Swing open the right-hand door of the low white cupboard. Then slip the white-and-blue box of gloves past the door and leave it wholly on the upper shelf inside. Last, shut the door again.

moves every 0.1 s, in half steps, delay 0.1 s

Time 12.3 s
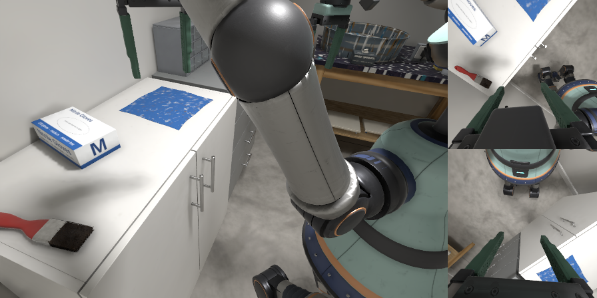C538 R562552403501600500409500458080e629511389 L473540356500600500591500542080e508514304

hold
R492512501502502504500
R480530501505506512500
R468550504510510522500e531498516
R458564506513514527500e533502529
R452572506514514530500e527502523
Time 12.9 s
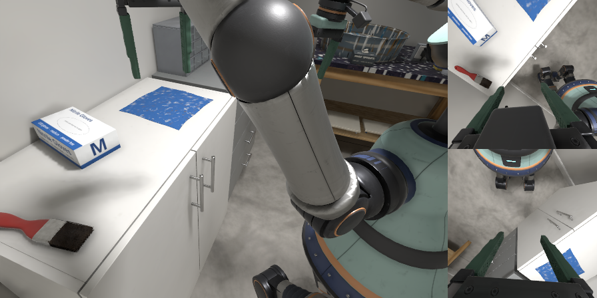C538 R556562404487599507407490464080e634511392 L473540356500600500591500542080e508514304

R451576505514514533500e519500511
R453574502508516531500e512502510
R457566500498516530496e505504512
R462558499488514529500
R467550498482514527497
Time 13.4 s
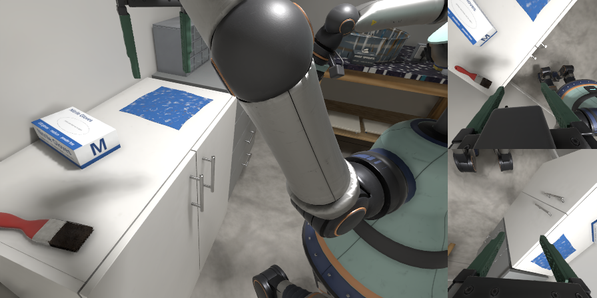C538 R544580404462592513409466476076e637512396 L473540356500600500591500542080e508514304

R470546495478514526500
R470546495477514527497
R470546495477514527500
R469546497475514526500
R469548497476514524500
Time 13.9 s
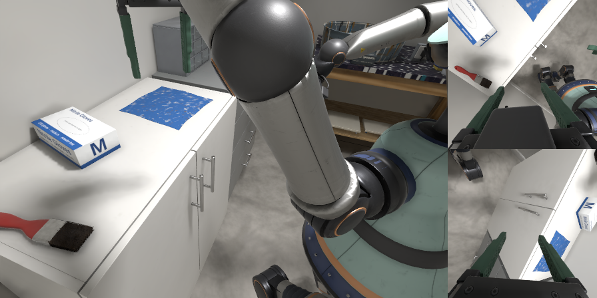C538 R535593403442581500419442499070e636516404 L473540356500600500591500542080e508514304

R470548495478514526495
R471548494478514526500
R471548494477512527500
R473546495476514524500
R477540493473516522495
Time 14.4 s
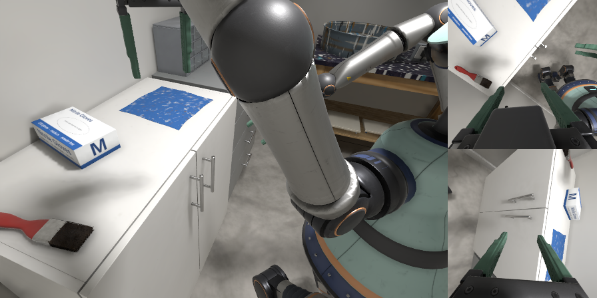C538 R527607401423563492437427526061e629522407 L473540356500600500591500542080e508514304

R480534493472514518500
R483534496469514515500
R484532497470516514500e488550542
R484530494470516514495e489554541
R485530493468514512500e490558539
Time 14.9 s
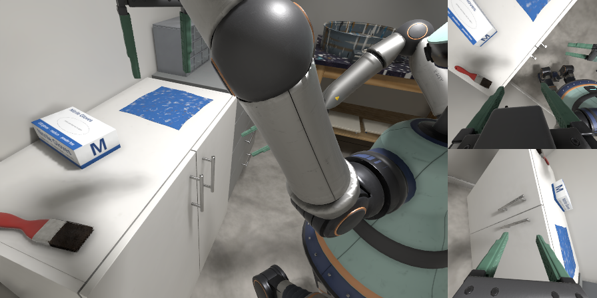C538 R523615399415551488451430552055e624534417 L473540356500600500591500542080e508514304

R485530495468514512500e491562538
R485530495470516514500
R485532495470516514496
R487532494467516514500
R487530494467514514497
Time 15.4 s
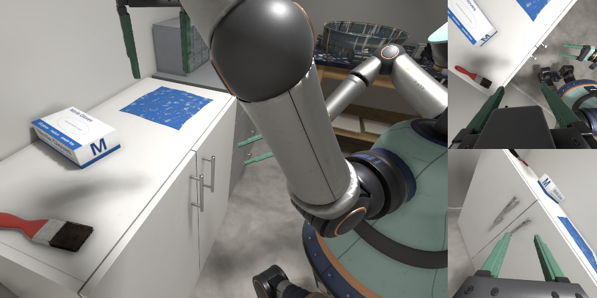C538 R519624398408536488468445577051e622552426 L473540356500600500591500542080e508514304

R487532494470514514500
R485532495470516514500
R485532495468516512500
R488532495468514512495
R488532495470514514500
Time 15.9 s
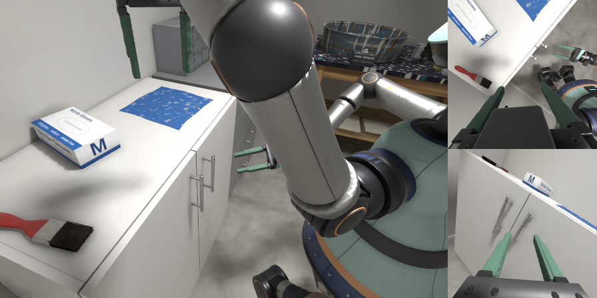C538 R515632396403522492485467593043e622575430 L473540356500600500591500542080e508514304

R487534497470516514500
R487532497467516514500
R488532495467514514497e497574485
R491528495472512511500e494562482
R493522496479510509500e497548485
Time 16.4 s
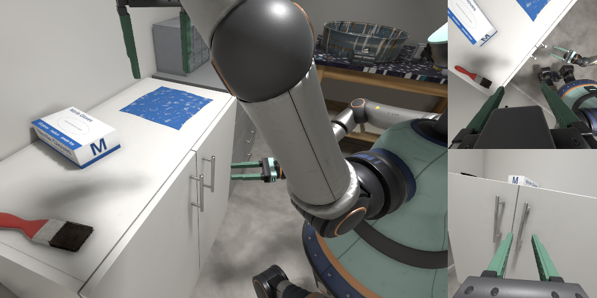C538 R512641395400510501501495600040e622596427 L473540356500600500591500542080e508514304

R494512500488508505500
hold
hold
R498500499
R487500500
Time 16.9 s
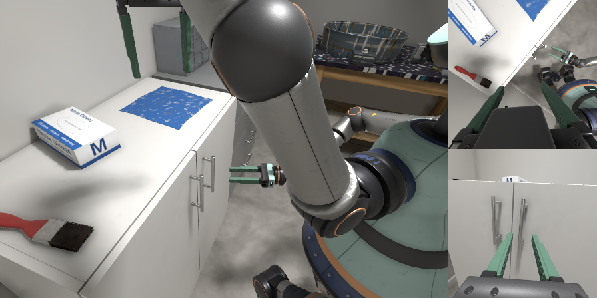C538 R511642395400507504504500600040e621600426 L473540356500600500591500542080e508514304

R472500499500500500496
R456502499
R448502500500498500494
R445500500
R445500500
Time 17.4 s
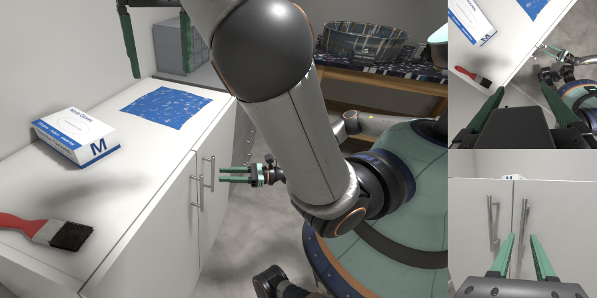C538 R499643394400507503503500600033e614601421 L473540356500600500591500542080e508514304

R456500499
R469500500
R484500500
hold
hold
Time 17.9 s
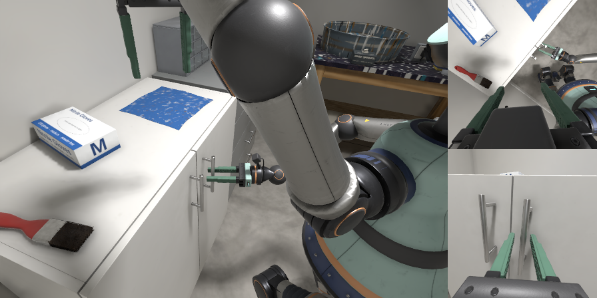C538 R492643394400507503503500600033e609603417 L473540356500600500591500542080e508514304

R502500501500500500467
hold
hold
hold
hold
hold
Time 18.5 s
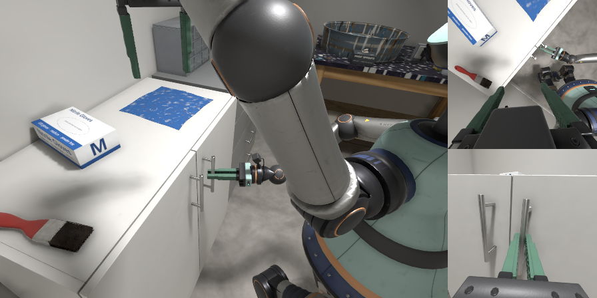C538 R492643395400507504504500600012e609602417 L473540356500600500591500542080e508514304

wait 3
R512502495
R529502491502500501500e515494513
R551502486500500503500e524492521
R568502485500498503500e543498529
R587502485500498503500e558502534
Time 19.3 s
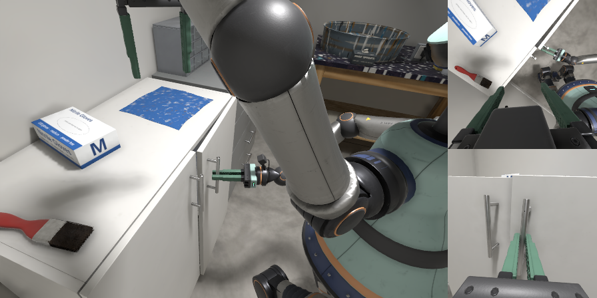C538 R500643393400506503503500600012e615601422 L473540356500600500591500542080e508514304

R600502488500498503500e568500537
R605502495500496503500e575498535
R605500501500498506500
R604500508500498506500e598512524
R605500513499498504500e616522515 L497502500
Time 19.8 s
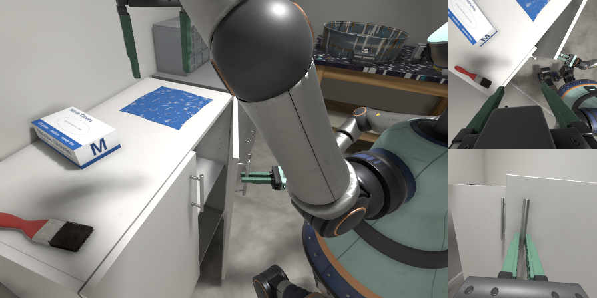C538 R527642392400502500500500600012e637602430 L473540356500600500591500542080e508514304

R602500519500498503500e618514510 L479512509505496504500e483514498
R603500525500498503500e621504501 L456524520509492508500e463526497
R597500531500496506500e617496493 L434536530514488512500e454532498
R598500537500498506500e617492484 L421544537518486513500e462528501
R597498544500500506500e610488476 L415548540518486513500
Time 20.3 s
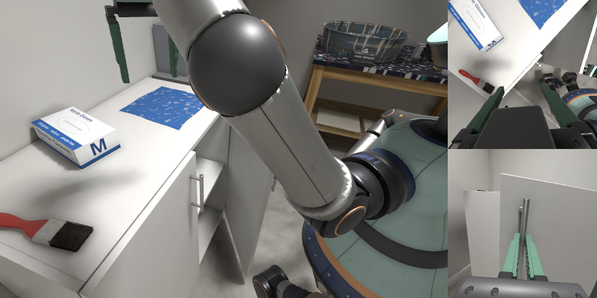C538 R554642399400498496496500600012e668602430 L462546361493599508588502548080e500520304

R594498550500500506500e599478474 L412548541517486514500
R589498556e586470474 L411546539518484516500
R585498560500498503500e577470472 L412546538520482517497
R584498567500498506500e566476470 L414546539521482518500
R581496572500500506500e549474476 L412546541520484517500
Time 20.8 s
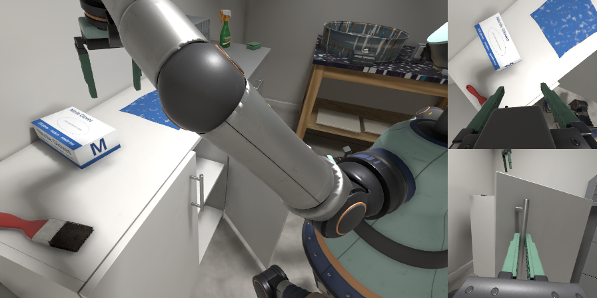C538 R578642414400495493493500600012e690595424 L438559371478595521579504561077e493527306

R574496577500500506500e530476486 L414544539521484515500
R570496581500500506500 L411546539521484515497
R563494586500500506500 L414544539518484516500
R559494588500500506500 L412544541518484516500
R549494584500500506500 L414544539520484517500
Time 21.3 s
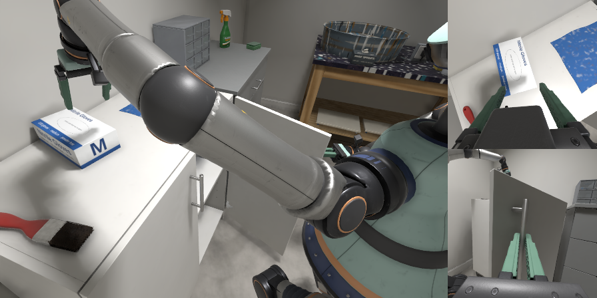C538 R596642435401491490490500600012e694590423 L415571382462586533569503573074e486534313

R540494576500500506500 L415542535520486517500
R527492558 L430534529515488513500
R517494538 L449524522511490509497
R507494519500502503500 L474510512508496507497
hold
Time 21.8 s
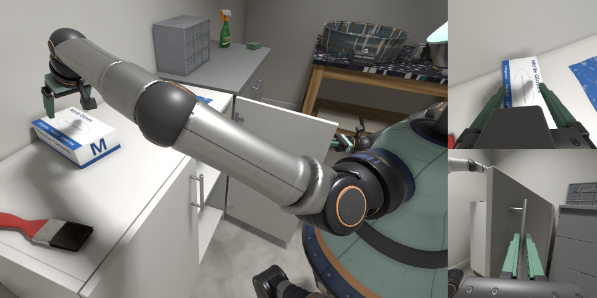C538 R604642450401489489489500599012e691591424 L397581390449577538560500580071e482542321

L500500500
hold
hold
hold
L490514505
L481530510
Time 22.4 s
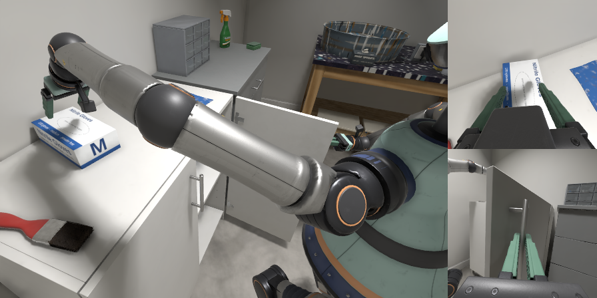C538 R604642451401488489489500599012e691591424 L396581390448576539560500580071e482543322

L474544512
L474544512
L481538510
L489528506
L495518503
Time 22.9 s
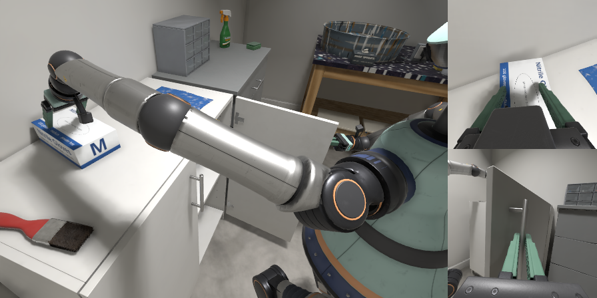C538 R604642451401488489489500599012e691591424 L391591393448576539560500580071e480550329

L497514500
hold
L498514499500500497500
hold
hold
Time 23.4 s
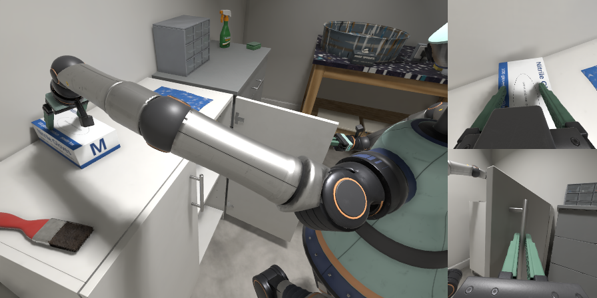C538 R604642451401488489489500599012e691591424 L390592394447576539560501580071e480550329

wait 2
L501516498500502497500
L515516495500508497500
L533516489500514497500
L555516482498520496500
L568516476500526494500
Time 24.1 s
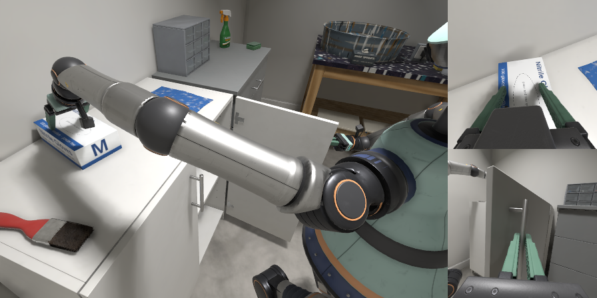C538 R604642451401488489489500599012e691591424 L394592393450575543565501576071e479547319

L573516473500530494500
L575516475500530494500
L576516476497530495500
L576516476497530495500
L577516474497532495500
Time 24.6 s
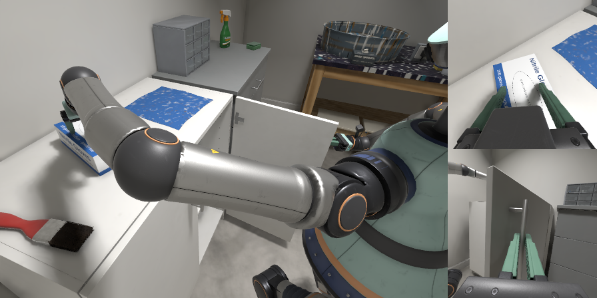C538 R604642451401488490490500599012e691591424 L413592387462575554583501556071e480551297

L575516475498534496500
L576516476498534496500
L571522476497532495500
L550518488497522495500
hold
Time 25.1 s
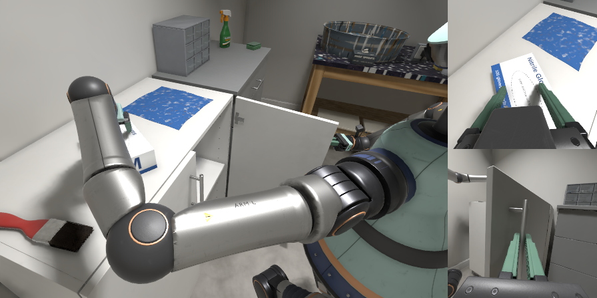C538 R604642451401488490490500599012e691591424 L431593382479575563595500532071e479571287

hold
hold
L507502492
L506488490497502497500
L502474491
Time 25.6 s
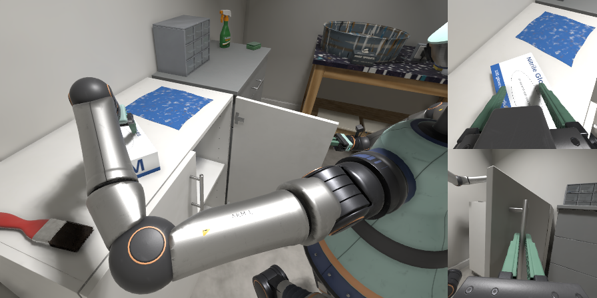C538 R604642451401488490490500599012e691591424 L432592382481576562596500530071e479569286

L501466493
L500478494
hold
hold
L501500498
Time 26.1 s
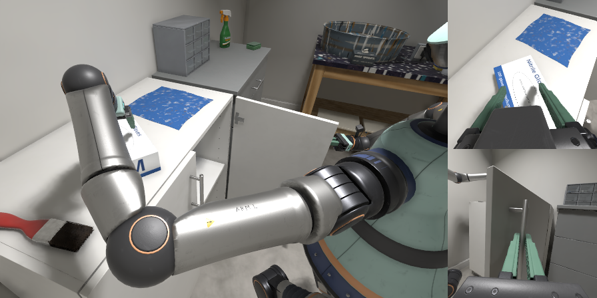C538 R604642451401488490490500599012e691591424 L432587381481576562596500529071e480565286

hold
hold
hold
L498500499500498500500
L494500495
L489502491501496498500
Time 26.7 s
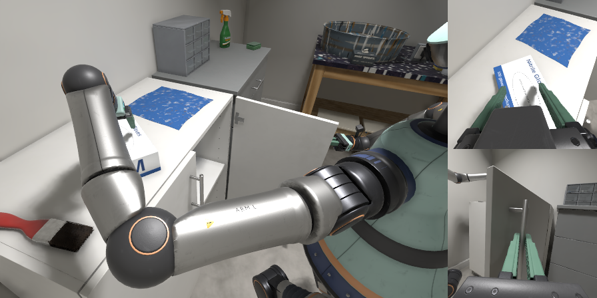C538 R604642451401488490490500599012e691591424 L432587380481576562595500530071e480565286

L485506487501492498500
L483508486501490498500e497518500
L481510486503490497500e496518502
L479512487501490496500e496526505
L479512490501490496500e494530510
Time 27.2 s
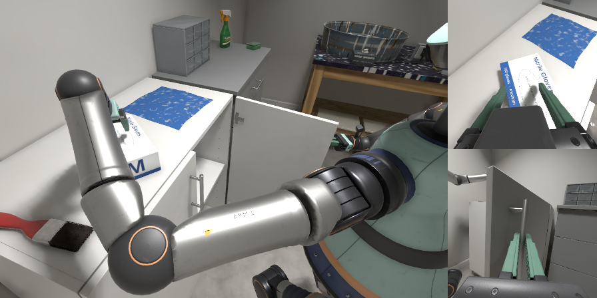C538 R604642451401488490490500599012e691591424 L428589377478576562593497537071e479571286

L480514496502488494500e494534513
Re502498501 L482512500501488496500e492532519
L485510508501490496500e491528526
L487504515500490497500e488526535
L490504523498492496500e487520539
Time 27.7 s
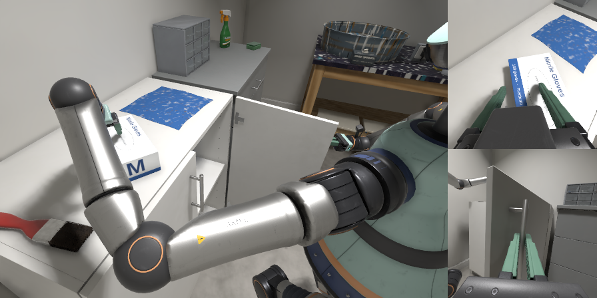C538 R604642451401488490490500599012e690591425 L423592378475576560589492546071e477579292

L495496527498492499500e489512541
L495486530499492502500e490510542
L498480533499494502500e491500545
L501474533497494503500e492494543
L502470531498494506500e494490537
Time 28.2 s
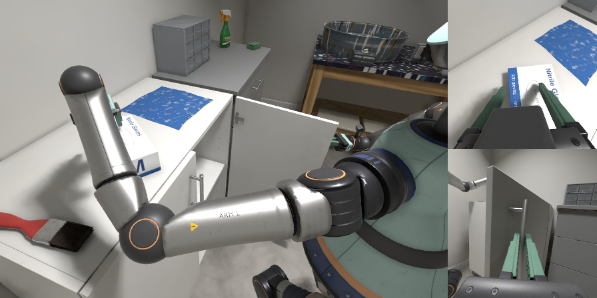C538 R604642451401488490490500599012e691591424 L422589386472577557585493552071e474581304

L502468528498496506500e496492539
L500468524498496506500e497488534
L501470520499496504500e498486527
L502472513499496504500e499486520
L502478510499496504500e498490517
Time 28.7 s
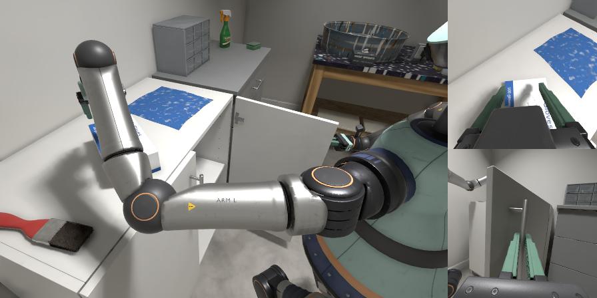C538 R604642451401488490490500599012e691591425 L423581393466577554583498555071e473577313

L500486506e499494507
hold
hold
L500502500
L500518497
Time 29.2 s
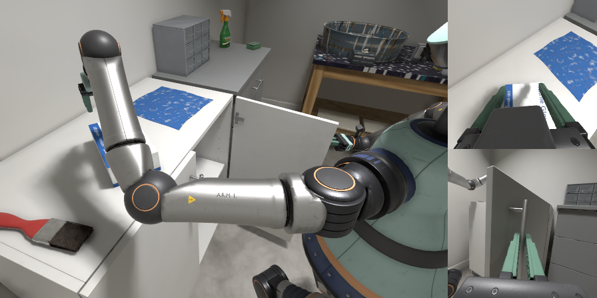C538 R604642451401488490490500599012e691591424 L423579394464577553583500556071e473576314

L501538496
L501550496502500501500
L501552496
L500544497
L501532498
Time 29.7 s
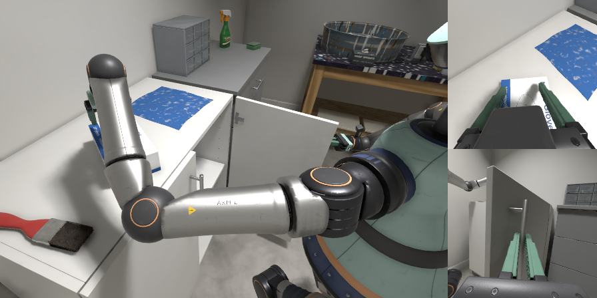C538 R604642451401488490490500599012e691591424 L423591394463576553583500556071e474580306

L501520498
L500514500
L498514499
hold
hold
L498514499
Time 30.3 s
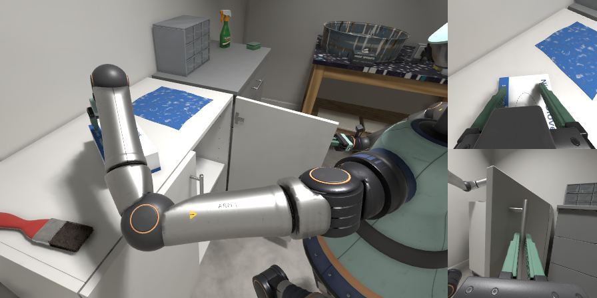C538 R604642451401488490490500599012e691591425 L423593394462575554582501557071e474580305

L498518499
L510520498497504497500
L528522492495510496500
L551522486494520495500
L569522481492528493500
L578522480494532495500
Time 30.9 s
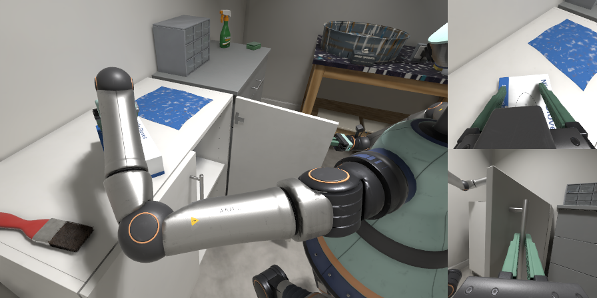C538 R604642451401488490490500599012e691591425 L432593392469575558589501546071e475579297

L578522480494534495500
L575522480494534495500
L572522480494536495500
L571522485494536495500
L569522488495534496500
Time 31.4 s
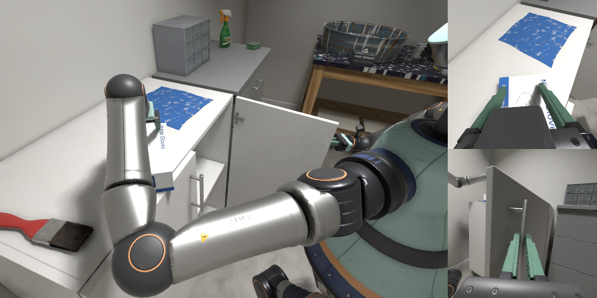C538 R604642451401488490490500599012e691591425 L450593387487575565598500519071e479573285

L568522495495534496500
L567522502494536495500
L564524515493536496500
L565522529495534496500
L563524543495534496500
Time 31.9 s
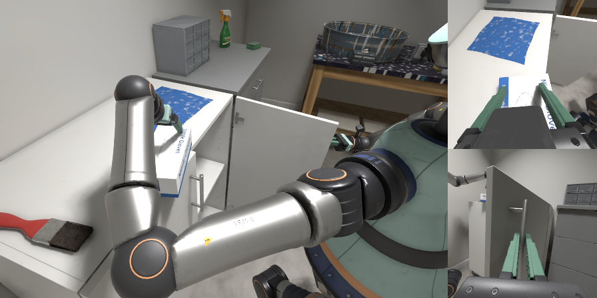C538 R604642451401488490490500599012e691591425 L466593390507575566599501489071e479574286

L561524555495532496500
L554524563495526496500
L550524567495522496500
L548524570495520496500
L545524570495516496500
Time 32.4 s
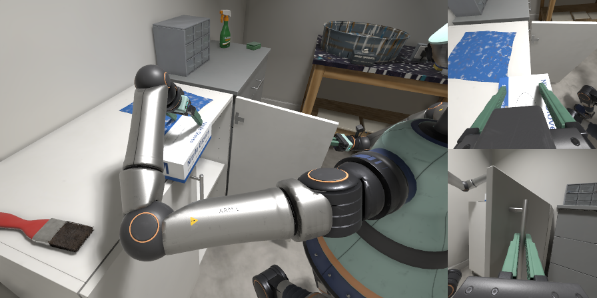C538 R604642451401488490490500599012e691591425 L479593406521575563595501468071e474582306

L541524572495514496500
L540526574495512496500
L537526574494508498500
L535526575494506498500
L534526577
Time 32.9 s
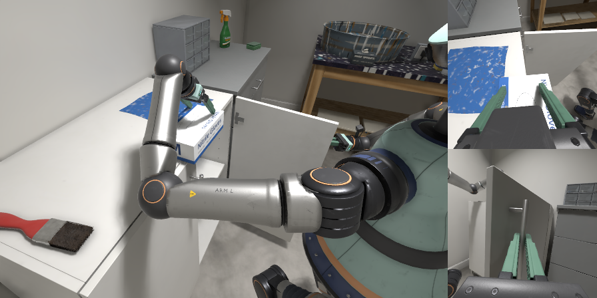C538 R604642451401488490490500599012e691591425 L488593424525575561592501461071e475586327

L533526576
L529526567
L522526554
L515526534
L508526518
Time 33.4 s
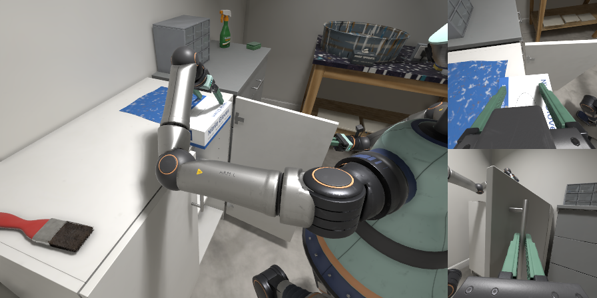C538 R604642451401488490490500599012e691591425 L494593439526575561592501460071e479585341

hold
hold
L498504496504498498500
L493480486513494500500
L493458478520490507500
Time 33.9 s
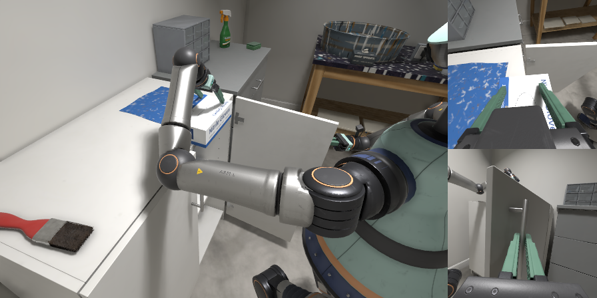C538 R604642451401488490490500599012e691591424 L493591438524572565593502462071e478586338

L498446477524488515503
L506464484519488524500
L513484490512486529500
L518494494511486533500
L520496496511486533500
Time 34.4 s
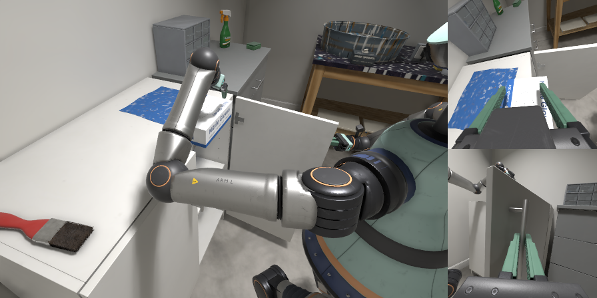C538 R604642451401488490490500599012e691591424 L495583435500563577593529476074e476585332

L522498495511486533500
L522496495509486532500
L521496494511486533503
L521496494510486535500
L522496493510486535500
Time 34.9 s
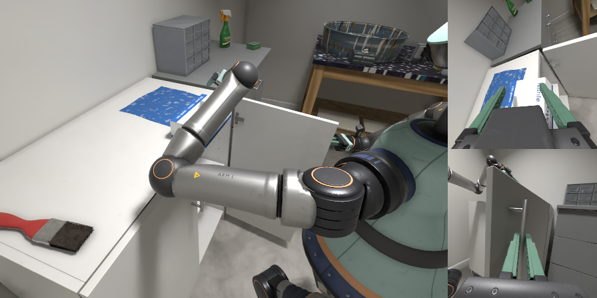C538 R604642451401488490490500599012e691591424 L501583434471551581581558492077e477585336

L524494494511484533500
L524494494511484533500
L524492494511486533500
L523492491511486533500
L523492491510484535500
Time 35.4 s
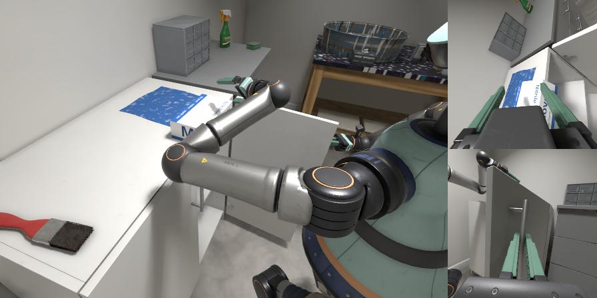C538 R604642451401488490490500599012e691591424 L508581432447530580558581509077e482585348

L522494493510484535500e526492546
L519496490509486532503
L516504482505488531500e522510530
L509518474500488531500e525570517
L494540458491490529500e524622484
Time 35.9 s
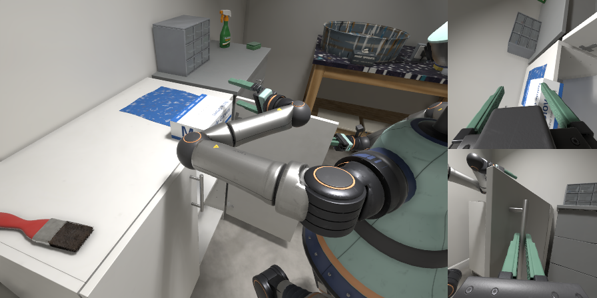C538 R604642451401488490490500599012e691591425 L513582428432507573529594519080e488590357

L477560441482490527500e510620451
L468570430478490529500e499590431
L468572430478490529500e490562426
L473562440482492524500e489538433
L481548455484494518500e492526448
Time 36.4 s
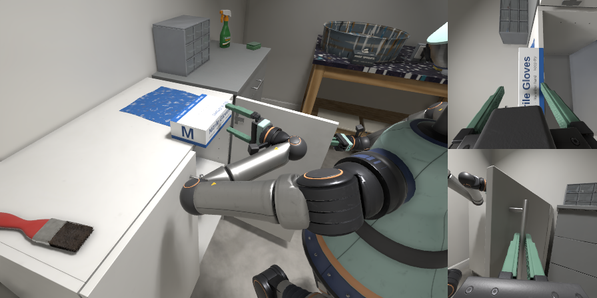C538 R604642451401488490490500599012e691591424 L506599412425502567505600502080e488612340

L489528472491496511500e498516469
L495512488
L498502496500498500500
hold
L500498500
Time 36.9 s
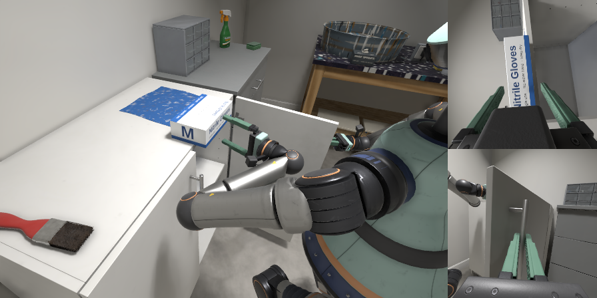C538 R604642451401488490490500599012e691591424 L504603408424501565500600498080e488615336

L492496503
L485494508503500500500e496502489
L474496515e500508482
L468498522503500500500e500508479
L467498527e500508482
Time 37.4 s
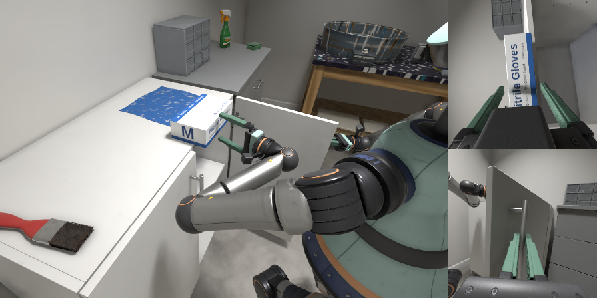C538 R604642451401488490490500599012e691591424 L499602412424500565500600500080e487615333

L465500528e500504487
L471500525500500500500
L477500517
L488498508
hold
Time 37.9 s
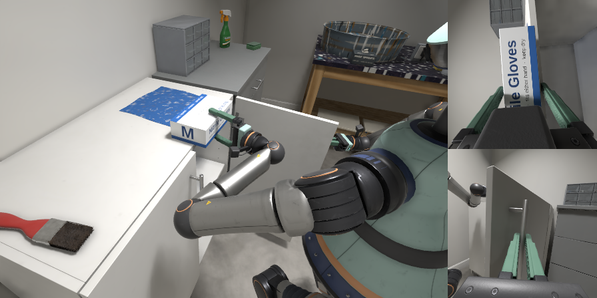C538 R604642451401488490490500599012e691591424 L493602417424500564500600500080e487615331

hold
L500500500500500500460
L500500500500500500460
L501500498500500500460
L501500498500500500460
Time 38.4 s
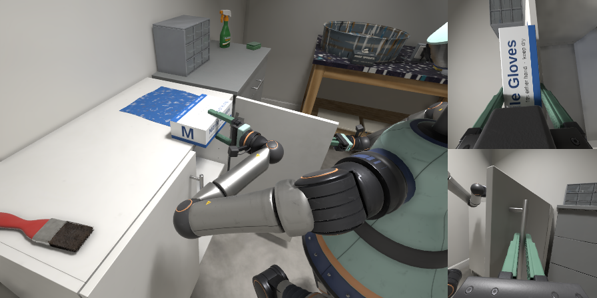C538 R604642451401488490490500599012e691591424 L492602418424500564500600500065e487615331

L500498497500500500490
L500498497500500500490
L500498497500500500490
L500498500
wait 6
L501496498
hold
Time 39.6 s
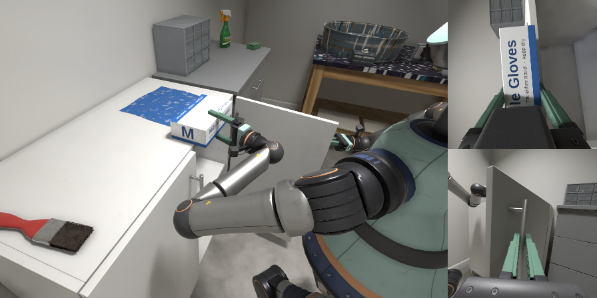C538 R604642451401488490490500599012e691591424 L492602418424500564500600500065e487615331

hold
hold
L505486497
L515478495
L547478498502498501500e530522539
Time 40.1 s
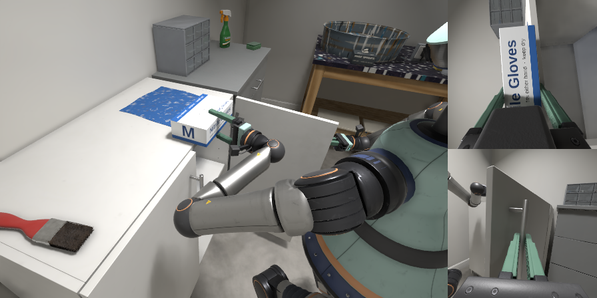C538 R604642451401488490490500599012e691591424 L494600417424501565501600499065e487615333

L581482501e567556560
L601492502502496501500e600576565
L598504505502494501500e614576551
L583530516e611570521
L563558528502496501500e600566491
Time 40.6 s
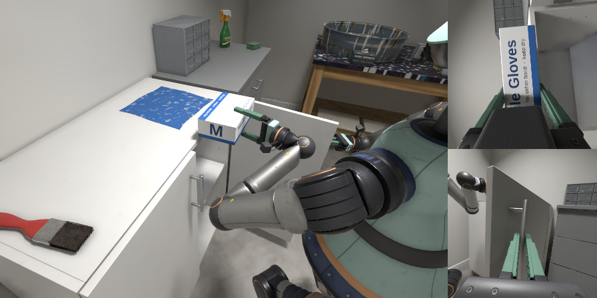C538 R604642451401488490490500599012e691591424 L517601419421501561500600499065e512633346

L541580535502496501500e589558471
L524588539502496501500e567540468
L514594539
L511596536502498501500
L509598526
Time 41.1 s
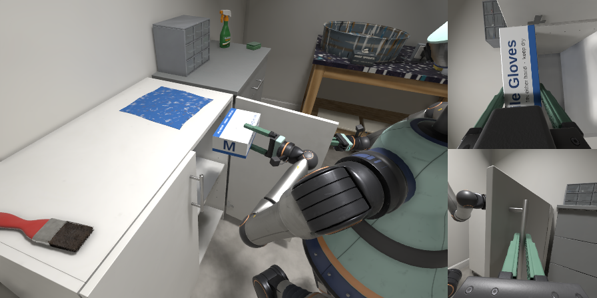C538 R604642451401488490490500599012e691591424 L524625430419500558500600500065e529642341

L505600515
L502604507500500500500
L499604502
L500604497
L501598498e517504504
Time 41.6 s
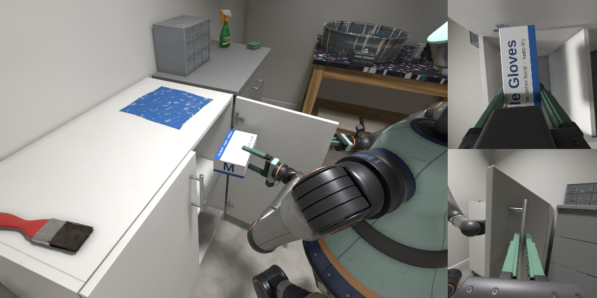C538 R604642451401488490490500599012e691591424 L525654432418500558500600500065e534645338

L501580498
L498556499
L500530497
hold
hold
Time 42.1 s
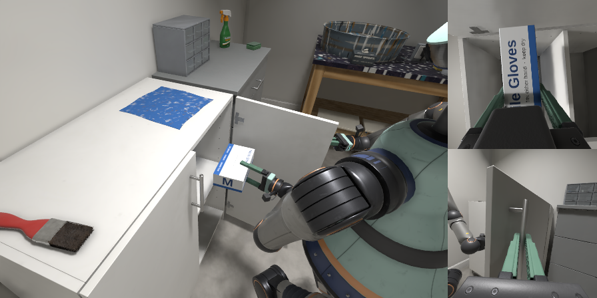C538 R604642451401488490490500599012e691591424 L525668432419500558500600500065e538645340

hold
hold
R498492499 L500500500
Re503500500 L500508500e500508503
Re507504498 L500514500503500503500e499518502
Re512508495 L500520497e500524500
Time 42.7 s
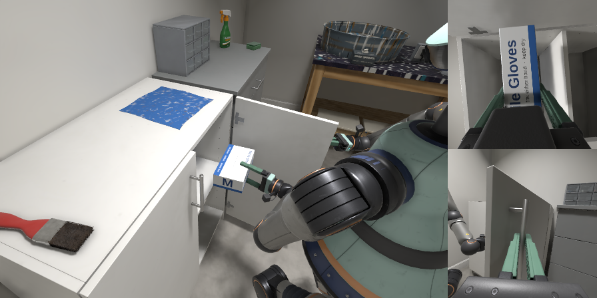C538 R604642451401489490490500599012e692591424 L525670432418500558500600500065e538647340

Re516512493 L500524500e500528500
Re518514492 L500530500e500534500
R500490500e519516490 L500532500e498538499
Re519518490 L500534497e498540499
Re519520487 L500536497e498540499
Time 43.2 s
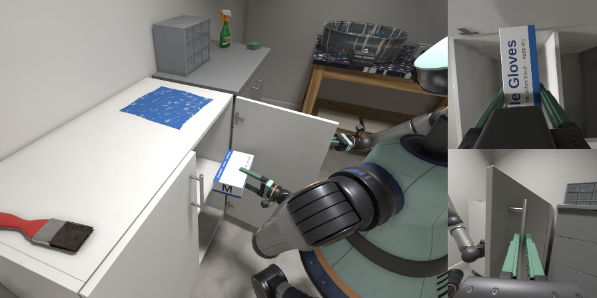C538 R604642451401489490490500599012e696595422 L525679432418500558500600500065e538656340

Re519524487 L500538500e500540500
Re516524487 L500536500e499540502
R500492497e515524489 L500534500e499538502
Re513522490 L501530498e500534500
Re511522491 L501526498e500530500
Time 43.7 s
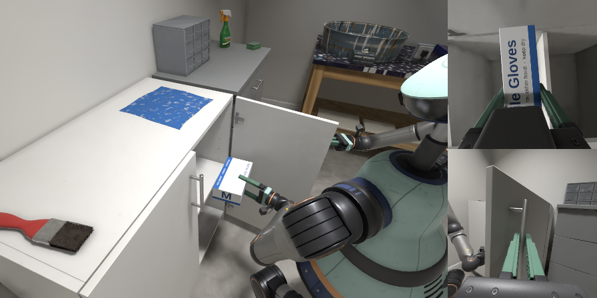C538 R604642451401489490490500600012e701601418 L525689432418499558500600500065e538667340

Re509518492 L500520500e500524500
L500514500e500516500
L500508500e500510500
hold
hold
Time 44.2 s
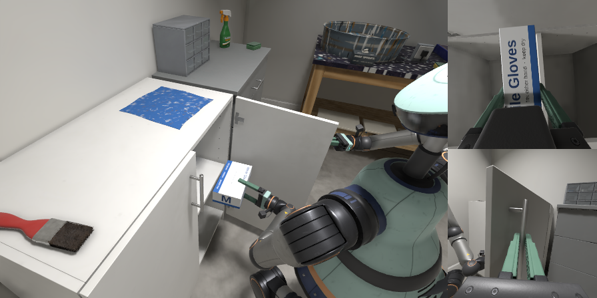C538 R604642451401489490490500600012e703604417 L525694432418500558500600500065e538671340

L496498499
L479504506
L457510516
L438516523
L428518528500498500500
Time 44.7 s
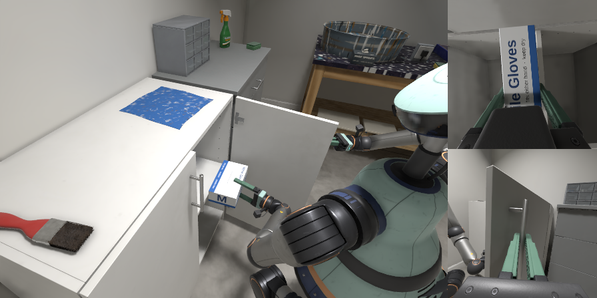C538 R604642451401489490490500600012e703604417 L517696435419499558500600500065e535670342

L427516527
L434512525
L434512522
L439512522
L459512514
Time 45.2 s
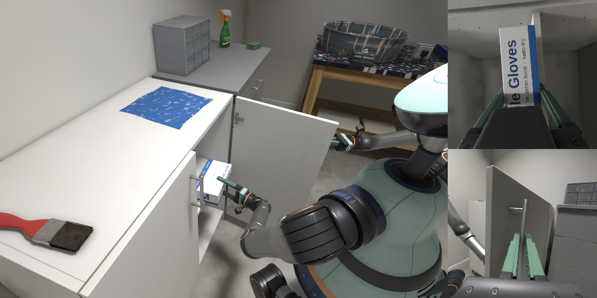C538 R604642451401489490490500599012e703604417 L498701442418500557500600500065e530666348

L481514507
L496512502
L498512499
hold
L497512500
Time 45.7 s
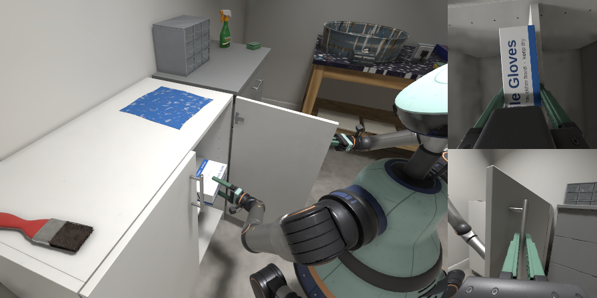C538 R604642451401489490490500600012e703604417 L496702443418498557498600501065e532665350

hold
hold
L500500500502500501500
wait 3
L500498500502500501500
hold
hold
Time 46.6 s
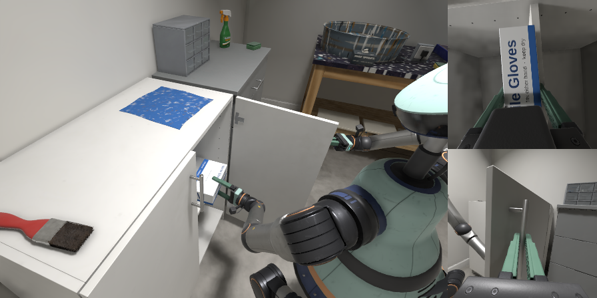C538 R604642451401489490490500600012e703604417 L496702443418497557497600501065e532665350

hold
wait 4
L500498500500500500515
hold
hold
hold
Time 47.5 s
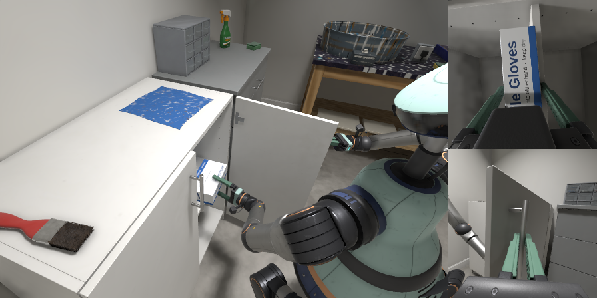C538 R604642451401489490490500600012e703604417 L496702443418497557498600501079e532665350

L501502496
L512508489498500496500
L527512478498502493500
L544506467
L554494465500500500500
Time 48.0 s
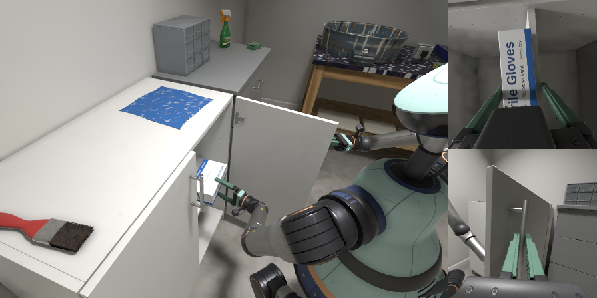C538 R604642451401489490490500600012e703604417 L502703439418501558501600500080e532667345

L546466489500498500500
L523440520500496497500
L488446532
L462472528
L448492524
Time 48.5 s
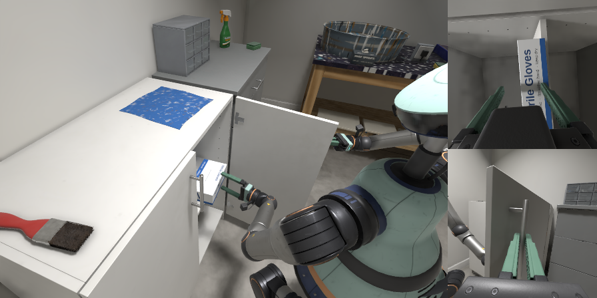C538 R604642451401489490490500600012e703604417 L504694442417502556502600499080e531667346

L444498523
L442500521
L445500518500500500500
L454500516
L465500513
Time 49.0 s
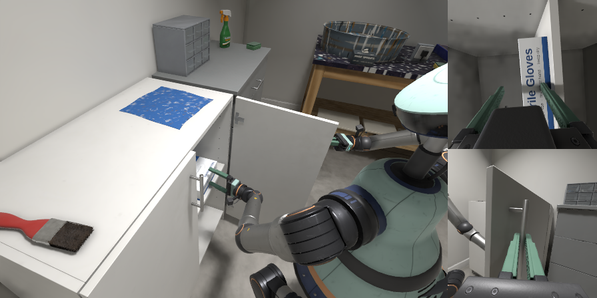C538 R604642451401489490490500600012e703604417 L490694448417502556502600499080e526663350

L482500506
L493500502
hold
hold
L525498487
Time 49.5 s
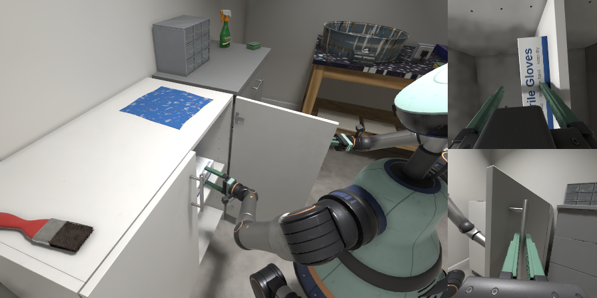C538 R604642451401489490490500600012e703604417 L487694449417502556502600499080e526663351

L552498471
L573498458
R500492494 L581496446
R490490475 L565496424497500497500
R476490448 L533498407495498493500e476522421
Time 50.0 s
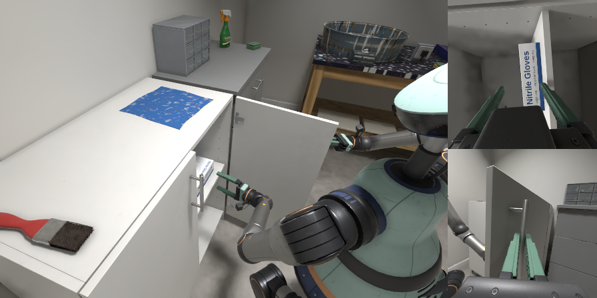C538 R603642450401489491491500600012e704604416 L505694436417504556503600498080e528669339

R462488422500500503500e518514479 L498498398495498490500
R451488410500500503500e514516483 L474500396494498492500
R441488407500500503500e503510497 L464500392494498492500
R435488407e488514511 L464500395495498490500
R430488413500500503500e475518523 L464498395494496489500
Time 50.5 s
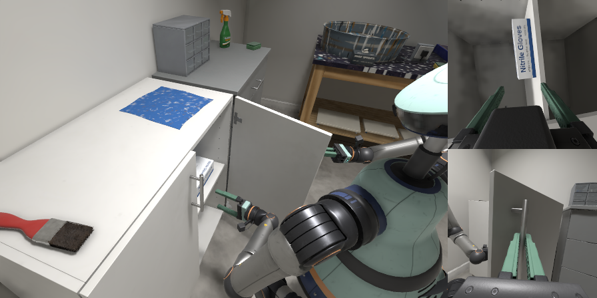C538 R590642428401489494494500600012e706607413 L500694407418515555513599492080e515669314

R426490418 L465500396492496491500
R420490421500500503500 L465500396494498492500
R416490425499500504500 L464500395495498490500
R411490432500500506500 L464500395494496489500
R409488437e416562539 L467500400492496491500
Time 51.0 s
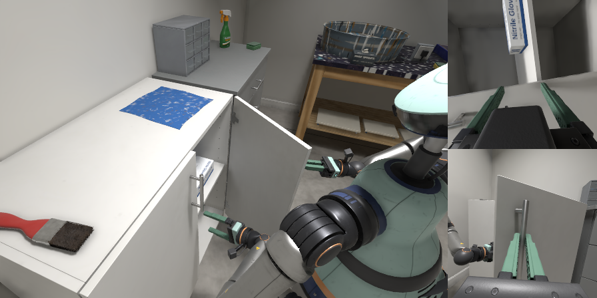C538 R569641408401488497497500600012e693620422 L491694379419527552523596486080e503656290

R405488442499500504500e401556539 L473500418494498492500
R402488448e389548534 L481500442497498495500
R399488455502500504500e382540527 L489498470
R395488460500500506500e377534518
R394486467500500506500e376524509 L500500500500500500500
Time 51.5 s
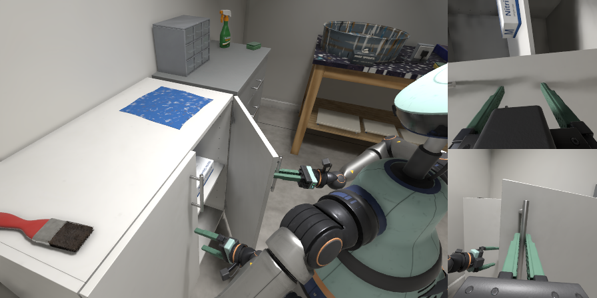C538 R543641396401488500500500600011e663632430 L486694366419532550527595483080e497646282

R393486474500500503500
R392486481500502503500
R393486487
R392484494500500506500
R394484501500502506500e407500473
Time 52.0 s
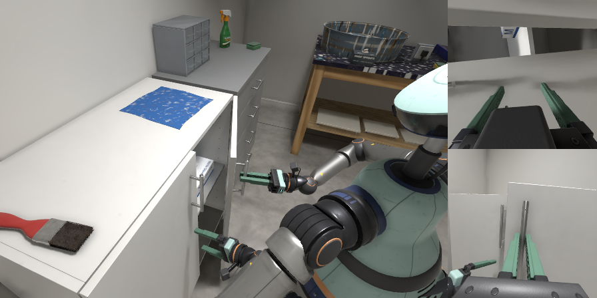C538 R514641392401488502502500600011e634635427 L487694366420532550527595483080e497646282

R407484504e418496472
R425484507e440498475
R448484505500500506500e459500480
R463484503
R472484502
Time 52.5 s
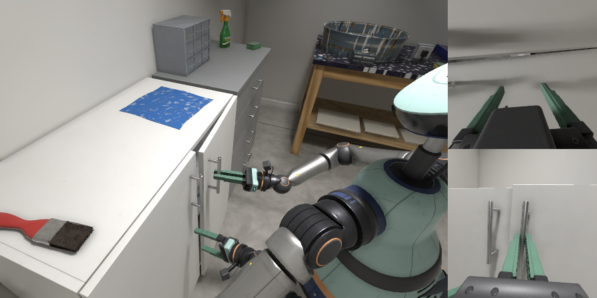C538 R495641394401488504504500600012e620635421 L487694366420532550527595483080e497646282

R476484503
R482484500
R487484500499500504500
R493484499
hold
hold
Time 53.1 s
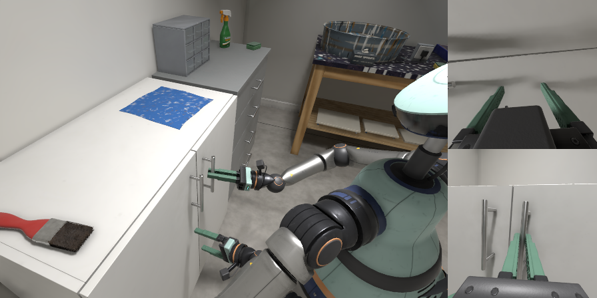C538 R493641395401488504504500600012e617635419 L487694366420532550527595483080e497646282

hold
R500498500500500500500
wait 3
R500498500500500500522
hold
R501504498
hold
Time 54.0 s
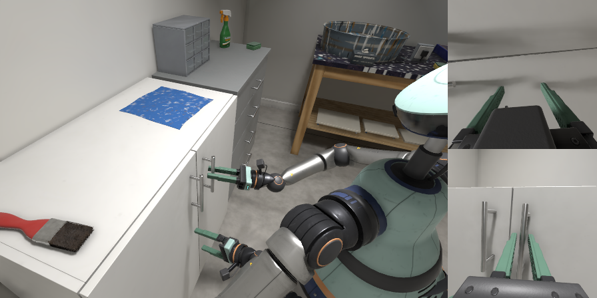C538 R492640395401487504504500600033e617635419 L487694366420532550527595483080e497646282

R501504498500500500508
R508496499500500503500
R520490499500498503511
R538490499
R552494497
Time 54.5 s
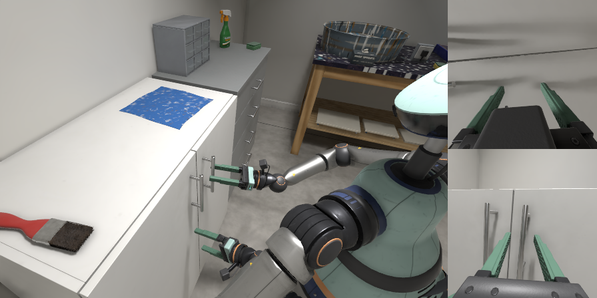C538 R497639394401486504504500600052e621635421 L487694366420532550527595483080e497646282

R566494496
R575492496
R566490496
R549492498
R528496498
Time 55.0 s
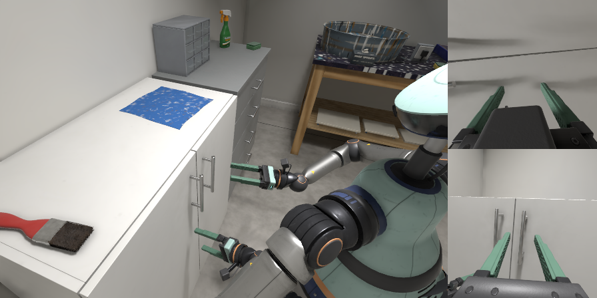C538 R515637394401486504504500600052e634634427 L487694366420532550527595483080e497646282

hold
hold
hold
hold
hold
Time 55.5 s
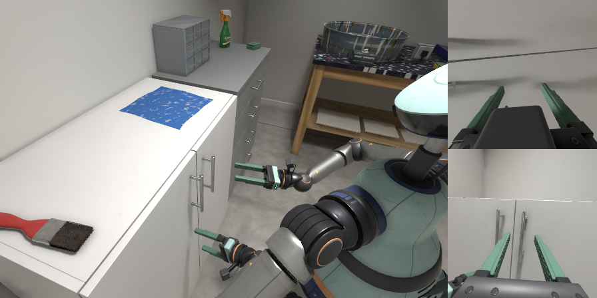C538 R515637394401486504504500600052e636634428 L487694366420532550527595483080e497646282

hold
hold
hold
hold
hold
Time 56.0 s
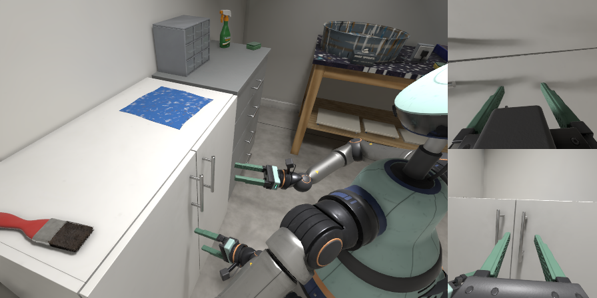C538 R515637394401486504504500600052e636634428 L487694366420532550527595483080e497646282

done
